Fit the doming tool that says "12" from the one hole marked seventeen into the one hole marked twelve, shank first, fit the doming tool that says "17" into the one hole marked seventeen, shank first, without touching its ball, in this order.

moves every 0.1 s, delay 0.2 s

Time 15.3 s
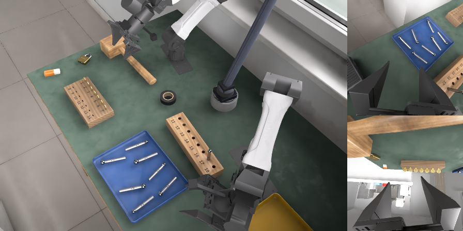C552 R444727503434566465562522424075 L507727353433572514522501598075

hold
R503500496500501498500
R507501491500502494500
R511501482500503489500
R515500475499505485500
R519501468499507482500
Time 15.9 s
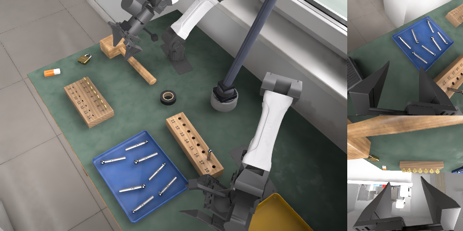C552 R446727501438570466562518423075 L507727353433572514522501598075

R523503464500508480500
R526504461500508479500
R529503459500509479500
R530503457500509478500
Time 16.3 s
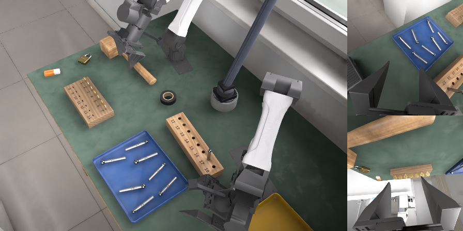C552 R454728489453583469558503419075 L507727353433572514522501598075

R531503456501509478491
R532502455502510478500
R533501455503510479489
R534500455503510479500
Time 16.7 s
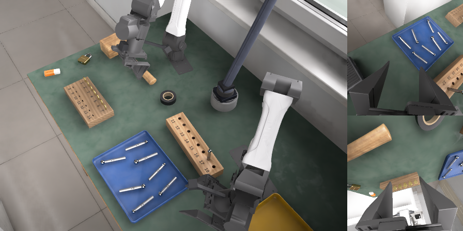C552 R464729475472593474548490413066 L507727353433572514522501598075

R535500454503510479491
R536500453503511480500
R538500452503511480491
R538500451503511480500
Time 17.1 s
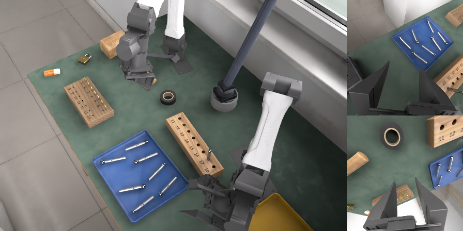C552 R476729459493598480533483407048 L507727353433572514522501598075

R538499450504511479491
R537500449504512479500
R537500449504512480500
R537502449504512480500
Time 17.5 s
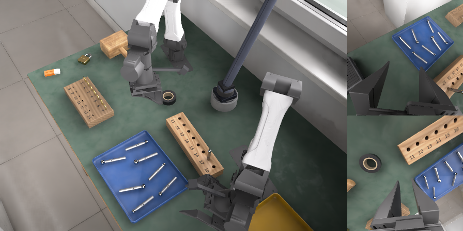C552 R488728442514598483516481403030 L507727353433572514522501598075

R537503449504512480500
R537505450504512480500
R536507452505511480500
R535509453505511480500
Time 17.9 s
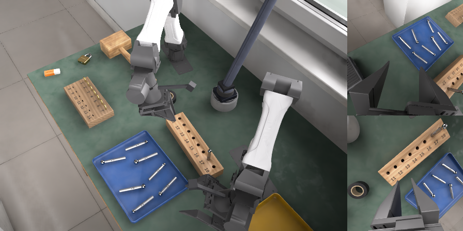C552 R501729425534593484498484401030 L507727353433572514522501598075

R534510453505511480500
R533512457505510482500
R530512462505509484500
R526512470504507487500
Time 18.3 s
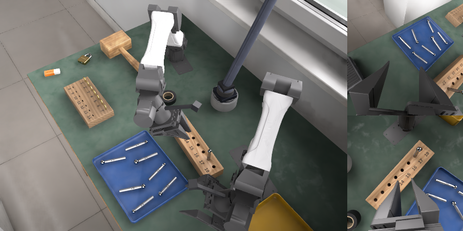C552 R512732409552584483482492402030 L507727353433572514522501598075

R522512478503505490500
R516510486502503493500
R509507492
hold
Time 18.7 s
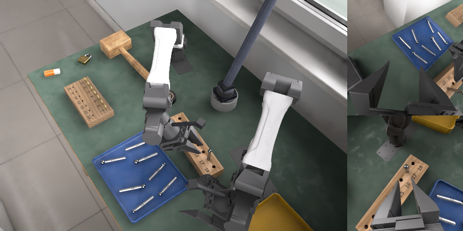C552 R520736401561577483474499403030 L507727353433572514522501598075

hold
R503500498500499499496
R505502496501499497500
R508504494502498496500
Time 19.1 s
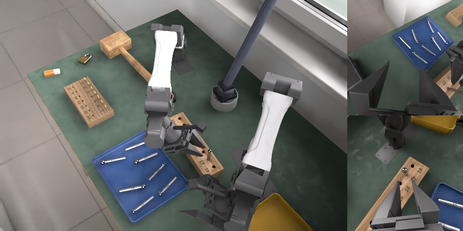C552 R520736401562576483474500403027 L507727353433572514522501598075

R512506493502498496500
R515508493501499497500
R515510496501500498500
R513510498502500499500
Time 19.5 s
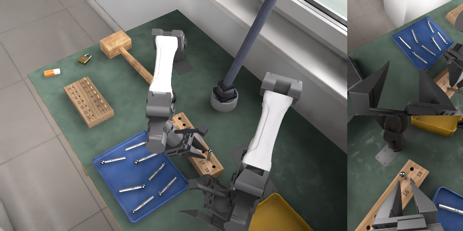C552 R523738399565574485476502403026 L507727353433572514522501598075

R508510500
R505508501
hold
R502504501501500500474
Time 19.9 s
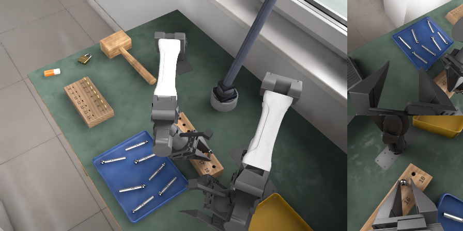C552 R526740398566574486476503403026 L507727353433572514522501598075

R502504501
hold
hold
hold
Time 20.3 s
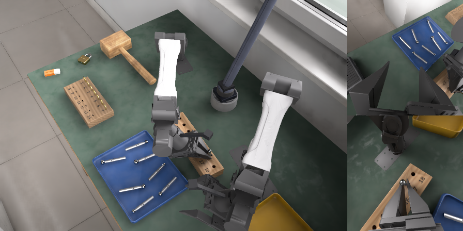C552 R526740398565574486475503403009 L507727353433572514522501598075

hold
R503493500499500499500
R503483500
R503474500498500500500
R502468501
R496466506
R488467513498499499500
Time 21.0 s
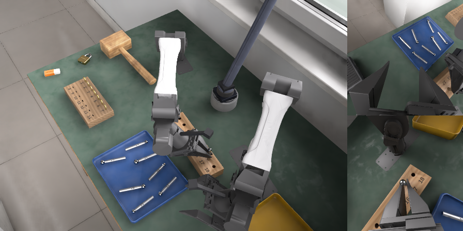C552 R526736398565574485475503403009 L507727353433572514522501598075

R482472524499498499500
R475477532499498498500
R473483541499498498500
R474488545498498498500
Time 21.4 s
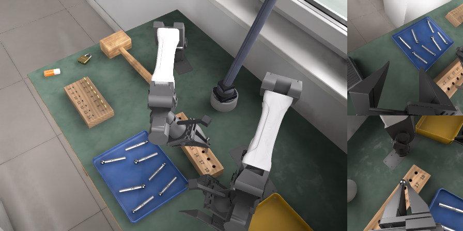C552 R521727405565574486477502403009 L507727353433572514522501598075

R477493545498497499500
R480497543
R483501538498498500500
R485504534499498500500
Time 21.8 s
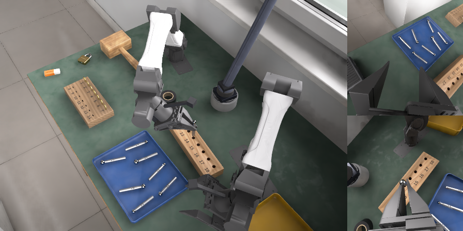C552 R512726419566574487480501402009 L507727353433572514522501598075

R488505527
R491506522
R494506516
R496505511
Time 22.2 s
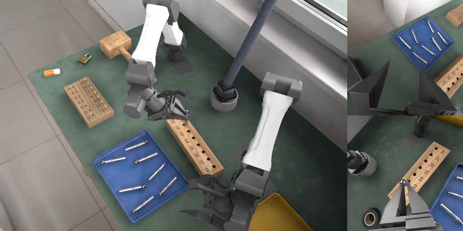C552 R508729430566574488481501402009 L507727353433572514522501598075

R498503506
R499501503499499500500
hold
R499498500
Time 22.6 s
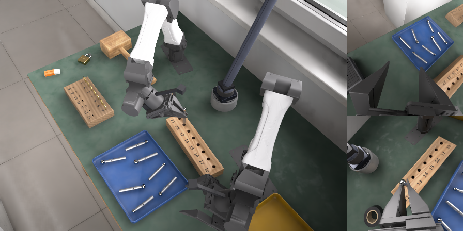C552 R507731432566574488482501402009 L507727353433572514522501598075

hold
R499501499501501499500
R500504500502501498500
R500506500
R499506500
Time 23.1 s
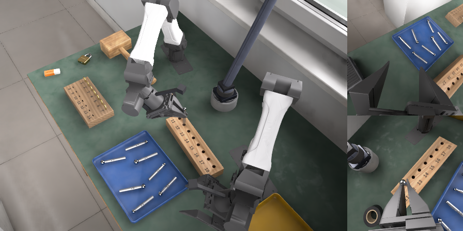C552 R507731433567574489482502402009 L507727353433572514522501598075

R499506500
R499505500
R500505500
R500505500500500499500
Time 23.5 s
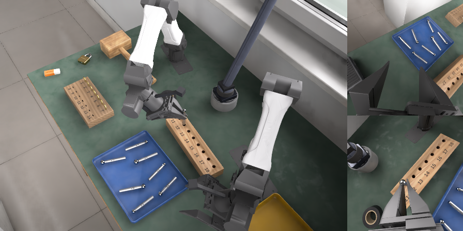C552 R507733433567574490482503402009 L507727353433572514522501598075

R499507501501500500500
R498509501501500501500
R499509501
hold
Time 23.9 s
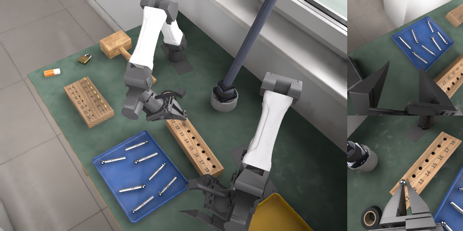C552 R507735433567574490482503402009 L507727353433572514522501598075

R497508502
hold
hold
R499508501501500500500
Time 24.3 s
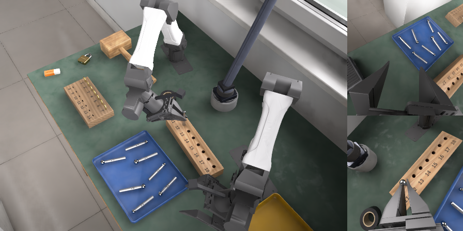C552 R507735433567574489482502402009 L507727353433572514522501598075

R499510500
R499512500500501499500
R499513500
R499513500
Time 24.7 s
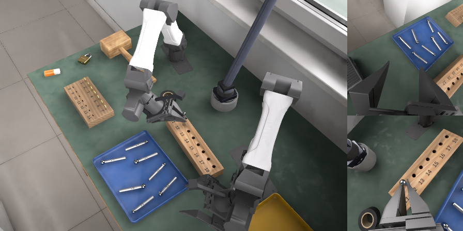C552 R507738433567573490482503402009 L507727353433572514522501598075

R499511500
R499504499500500500500
R498500499500500500519
hold
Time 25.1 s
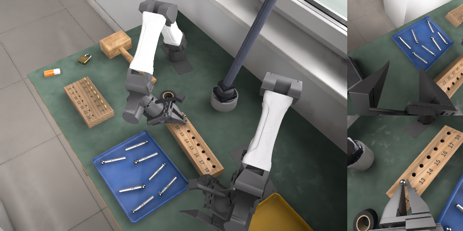C552 R507740433567573489482502402009 L507727353433572514522501598075

R499500498
R499501498
hold
hold
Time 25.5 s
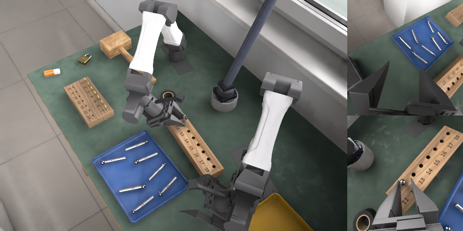C552 R507740432567573489482502402028 L507727353433572514522501598075

R489496500 L497500501498504500500
R479488501499501500500 L493500503495508499500
R473473500496504499500 L490499506492512499500
R473460498492508497500 L488499508489515499500
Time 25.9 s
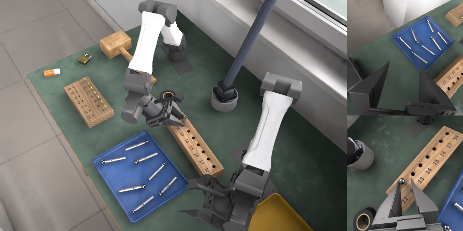C552 R504738432567573488481501402028 L506727354433573515525503597075

R474451497488511495500 L487499510488517499500
R474446497485514494500 L486499511487519499500
R473444497484515493500 L484499512487520499500
R474443499484515493500 L484499512486520499500
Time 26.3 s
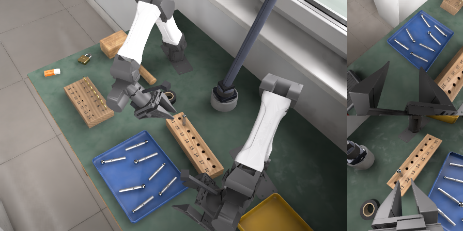C552 R495725431568568473470492405028 L502727357437576518543514589075

R473442500484515493500 L483499513486520499500
R472441501484514494500 L484498513486520499500
R472444503485513494500 L484498513487520499500
R474448504486512495500 L484499513487520499500
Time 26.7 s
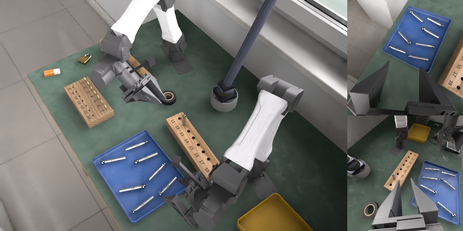C552 R485705431566555449453478415028 L496727362442579520562527574075

R479457503488510496500 L484500513487520499500
R484465502490507498500 L484500514487520499500
R490477501494504499500 L484500514487520499500
R494487501 L484500514487520499491
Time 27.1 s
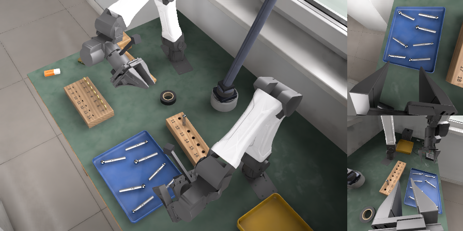C552 R478691432562543434442470425028 L490726366447583520577537552075

L484501514487520499500
L485502515487520499484
L486502515487520498500
L486502514487519498491
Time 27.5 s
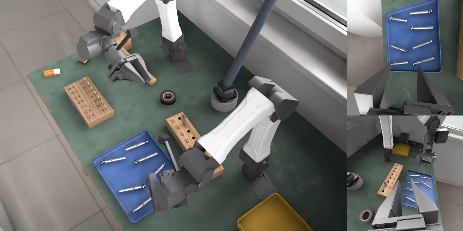C552 R476689432561542433440468426028 L484726371452586518586543526057

L485503513487519499500
L485504514487519499491
L485505514487520499500
L485505514486520499491
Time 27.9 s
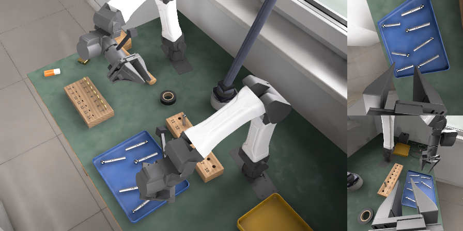C552 R476689432561542433440468426028 L479727375456589515590544500039

L484505513486520499500
L485506513486519498500
L484507513487519499500
L485507513487519499500
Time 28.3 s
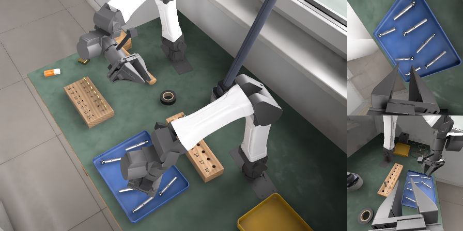C552 R476689432561542433440468426028 L473729380460591510587541472030

L485508513487520499500
L484508513486520499500
L483508513486520499500
L484508513486519500500
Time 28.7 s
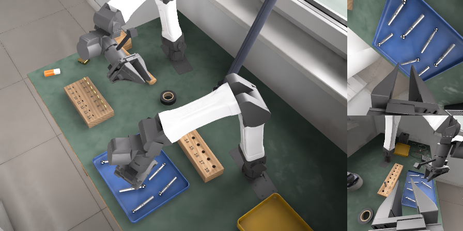C552 R476689432561542433440468426028 L468731384462593505578534447030

L484508514486519500500
L484508515486519500500
L483508516486520500500
L483508517487520500500
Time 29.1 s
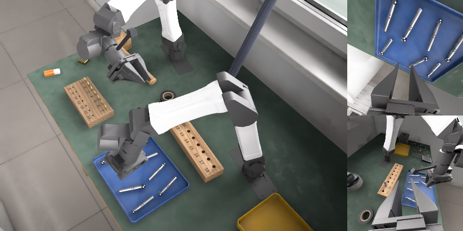C552 R476689432561542433440468426028 L463734389463593498563524426030

L483508518487520500500
L484509518487519500500
L485509517487518500500
L487510516488516500500
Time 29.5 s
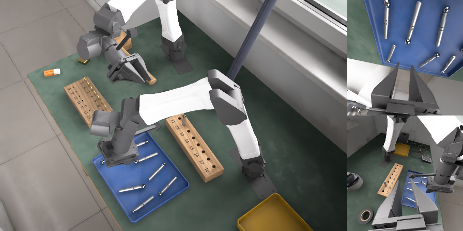C552 R476689432561542433440468426028 L457737395462592492544511411030

L489510513491513501500
L491509509493510501500
L493506506
hold
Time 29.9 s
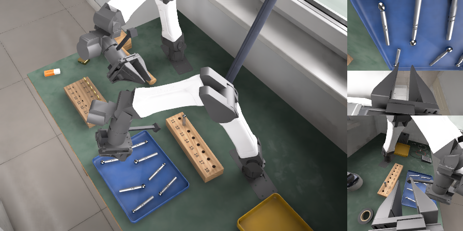C552 R476689432561542433440468426028 L454740400460591488529500404030

hold
hold
L500508504500500500496
L501515508501499500500
L501522511502498500500
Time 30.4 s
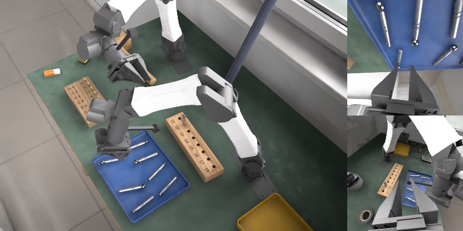C552 R476689432561542433440468426028 L453741401460591488528499404030

L500523510502498500500
L499522507
L498520502501499500500
L498517500
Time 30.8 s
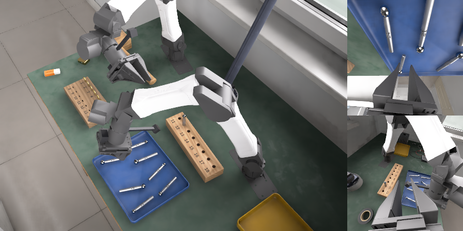C552 R476689432561542433440468426028 L453747404459591489529502404026

L498514501
L499510501
L500508501500500499474
hold
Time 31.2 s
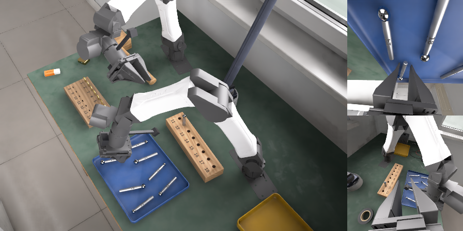C552 R476689432561542433440468426028 L453751404459591489530502405026

hold
hold
hold
L501508499
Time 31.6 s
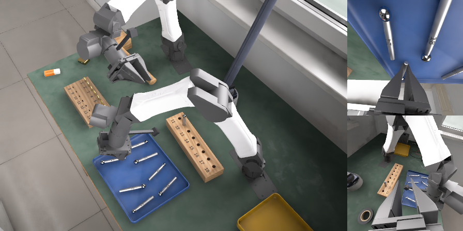C552 R476689432561542433440468426028 L452751404459590489530502405009

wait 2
L499491500500500501500
L498475501501501502500
L500467504501505505500
L501464510502510510500
L502465511502513514500
L504468512502516516500
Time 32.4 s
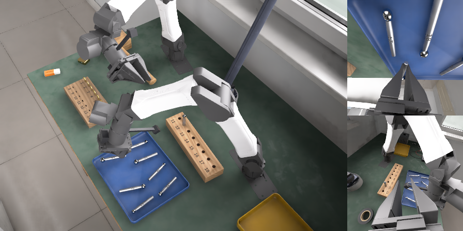C552 R476689432561542433440468426028 L453744405456589492525504403009

L506472512502517516500
L507475511502517517500
L507477508502517517500
L507477507502516518500
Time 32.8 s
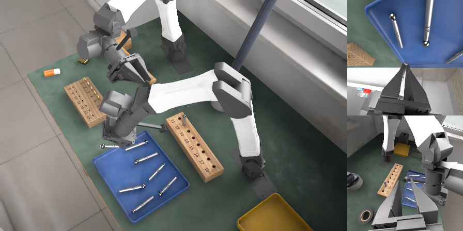C552 R476689432561542433440468426028 L455735409441580504505509401009

L507476508502517518500
L508476507502516518500
L509477506502516519500
L511478507502516519500
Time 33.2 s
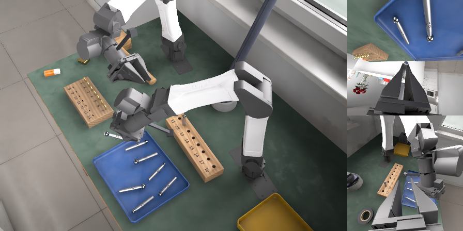C552 R476689432561542433440468426028 L459729411429568518484510402009

L512479507502516519500
L512479508502516519500
L512479508502516520500
L513478509502516520500
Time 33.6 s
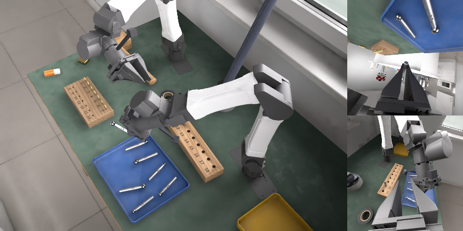C552 R476689432561542433440468426028 L463723413422552533465507407009

L514478509502516520500
L514477510502515519500
R497499503 L514477510501515519500
R494501505500500499500 L515477511501515520500
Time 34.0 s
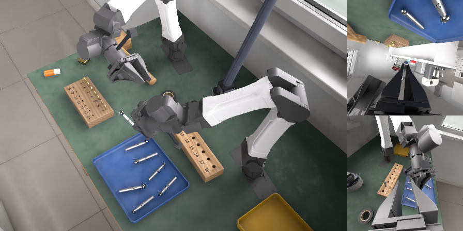C552 R476689432561542433440468426028 L468717416420535549448500415009

R490504506 L516477511501516520500
R487508507501500498503 L517478510500516520500
R485512505 L516480509500514519500
R484515503 L515482508500512517500
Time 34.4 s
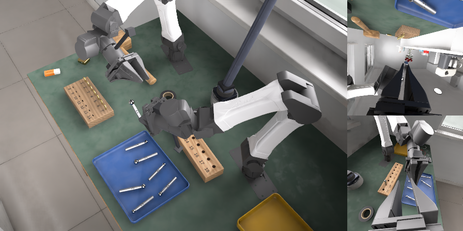C552 R474690434561542433440469426029 L474711420425519563434489425009

R486517499501499499500 L513485506500510514500
R488518495501498499500 L510487504500508511500
R493516491501496499500 L506490502500505508500
R497513490501496500500 L503493502500503505500
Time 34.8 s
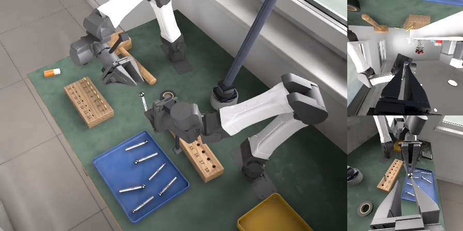C552 R469696434562542434441471425031 L479708422431508572428478434009

R499509490501497500500
R502506491501497500500
R502504494
hold
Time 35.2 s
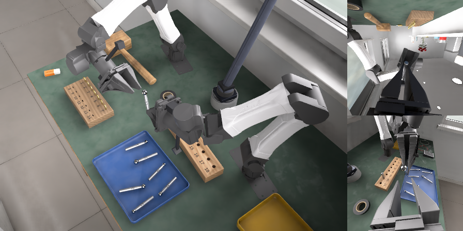C552 R468699431565543437444472422031 L479707422432507573427477435009

hold
hold
R505504495500499500495
R510506492499499499500
R514509488499499499500
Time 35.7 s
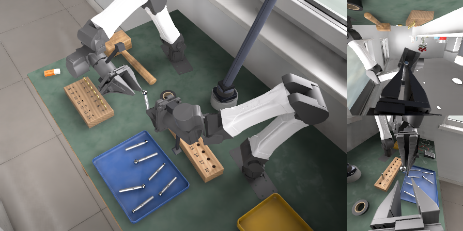C552 R469699430566543438444472422026 L479707422432507573427477435009

R516510487499499499500
R516507487
R516505488499499501500
R514503491
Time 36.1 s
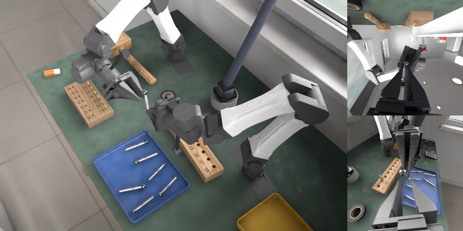C552 R474703426567542438445472422026 L479707422432507573427477435009

R511502493
hold
hold
R502500500501500501500
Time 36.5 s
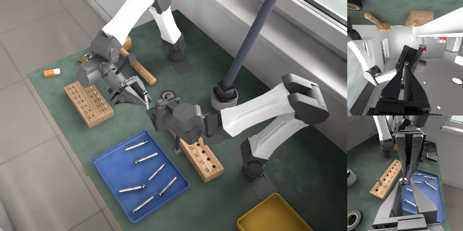C552 R477704423567541438445471421026 L479707422432507573427477435009

R502500500501500501474
hold
hold
hold
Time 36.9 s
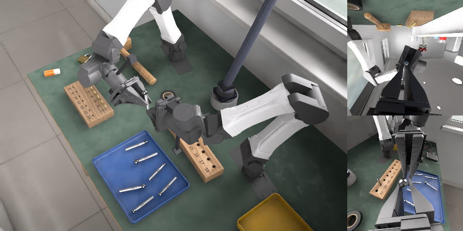C552 R477704423567542438445471421009 L479707422433507574427477435009

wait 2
L500495500500500503517
hold
L500495499
hold
L504498496500501501500
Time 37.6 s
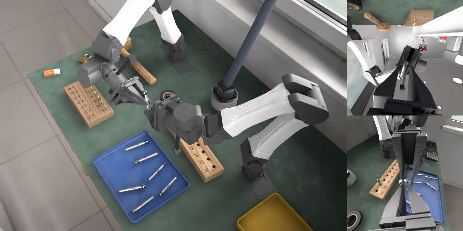C552 R477704423567542438445471421009 L479707422432506573428477435026

L512499490499501499500
R504501498501499501500 L511499480499499498500
R510503493502498501500 L500500468500496497500
R517505488504496501500 L488502457501493498500
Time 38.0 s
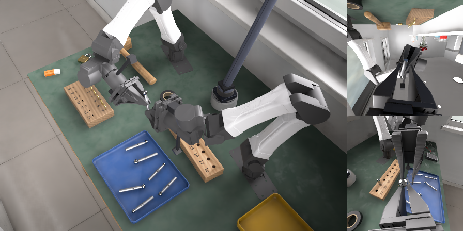C552 R477704423567542438446471421009 L481706420433506574427476436026

R523508483506494502500 L482501449501490500500
R528511481508493503500 L487500444501487501500
R534514479510492504500 L497498442501485503500
R540517478511491505500 L507496441500483504500
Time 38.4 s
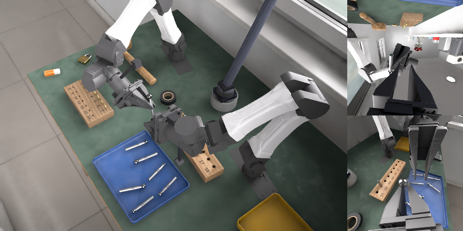C552 R483707419568547444450475417009 L478707406427507568433479429026

R544520475512490505500 L515498441500481503500
R547521474513490506500 L517500445501482502500
R549521472513491506500 L513501449501484501500
R550520473512492506500 L509500455501487501500
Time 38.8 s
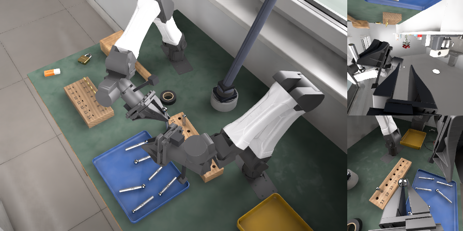C552 R496713411570558459460484410009 L481706385414505551449477417026

R550520476511492506500 L507498464501490501500
R547519480510493505500 L505498475500493501500
R543518485509494505500
R537516489507496504500
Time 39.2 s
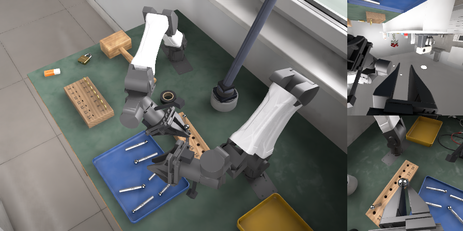C552 R513720402569568475470495405009 L484707371408504538462478410026

R530515492505497503500
R522514495503498502500
R515514498503498501500
R509510499
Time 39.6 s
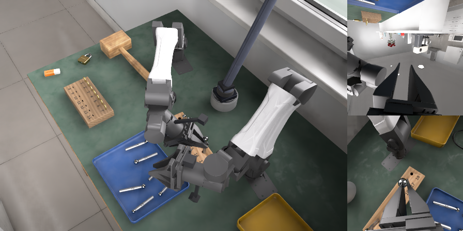C552 R524727399566573484475501403009 L484707369407504536464478409026

R505505499
hold
hold
hold
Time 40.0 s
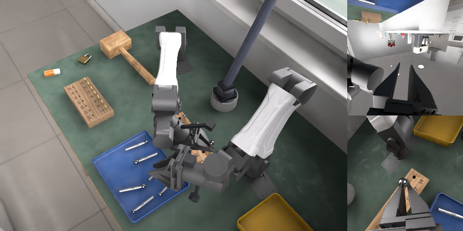C552 R527730398565574486476502403009 L484707369407504536464478409026

R499502498500500499500
R496502497500501498500
R498504498
R498504499
R499505499500500498500
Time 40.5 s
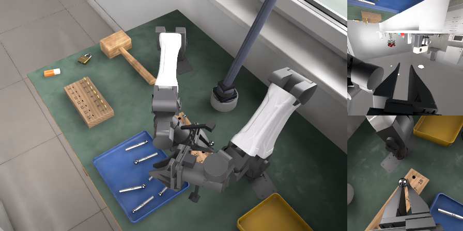C552 R526731398566574486476503403009 L484707369407504536464478409026

R499505500
R499504499
R499505499
R499508499500500500500
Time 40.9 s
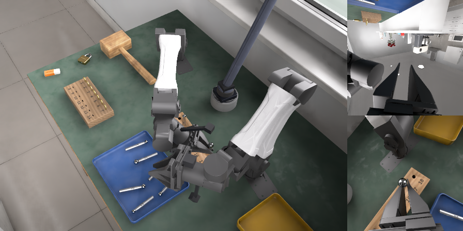C552 R526733398566574486476504403009 L484707369407504536464478409026

R498512500501500501500
R497511500502501501500
hold
R497507501
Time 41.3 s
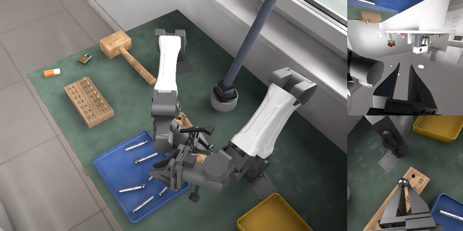C552 R526735398565575486476503403009 L484707369407504536464478409026

hold
hold
R500506500501500499500
R501507500500500498500
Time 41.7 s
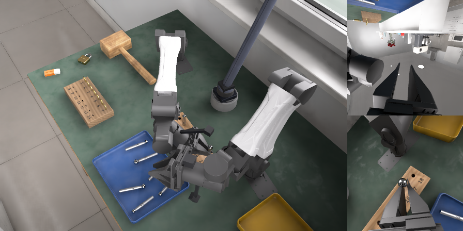C552 R526735398565575486475503403009 L484707369407504536464478409026

R501509500
R500511500
R499511500
R501508500
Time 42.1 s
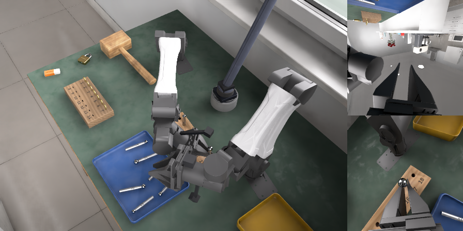C552 R526738398565574486476503403009 L484707369407504536464478409026

R501502500
R501497499499500499519
R501496499
hold
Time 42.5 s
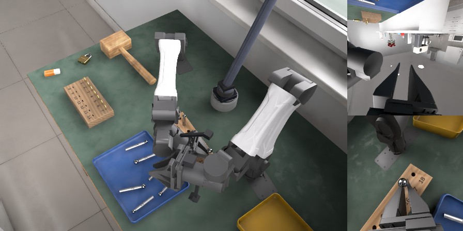C552 R526740398566574486476503403011 L484707369407504536464478409026

hold
hold
hold
hold
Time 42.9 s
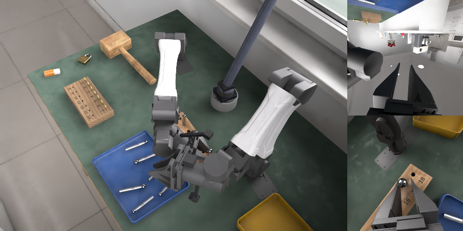C552 R526740398566574486475503403028 L484707369407504536464478409026

R492492501
R484486503499501499511
R477478505
R473470505497501499518
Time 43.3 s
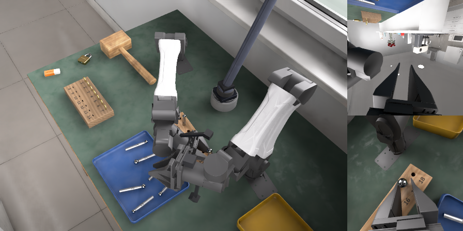C552 R525739398566574486476503403028 L484707369407504536464478409026

R471462507495502499500
R471457509494503499500
R473457510494503499500
R476463510495503499500
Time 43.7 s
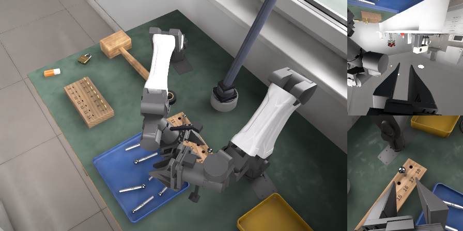C552 R516731400566573483474501404050 L484707369407504536464478409026

R480471508
R484477506497502500500
R490483504
hold
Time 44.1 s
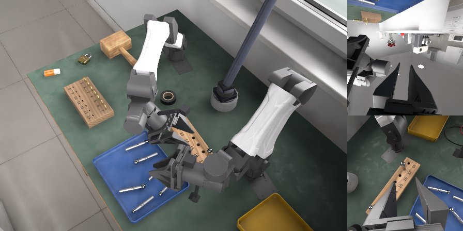C552 R508720403566572478471497404050 L484707369407504536464478409026

hold
hold
hold
hold
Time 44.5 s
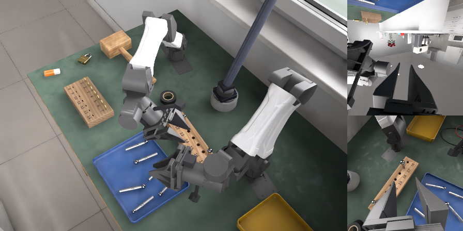C552 R506718404565572476470496405050 L484707369407504536464478409026

hold
hold
hold
hold
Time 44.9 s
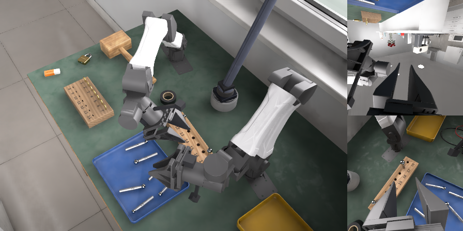C552 R506718404565572476470496405050 L484707369407504536464478409026

hold
hold
hold
hold
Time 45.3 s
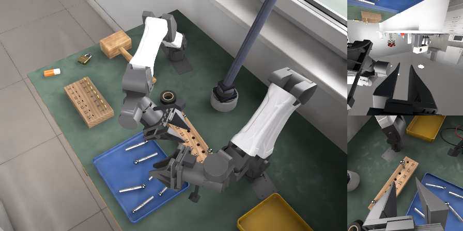C552 R506718404565572476470496405050 L484707369407504536464478409026

done
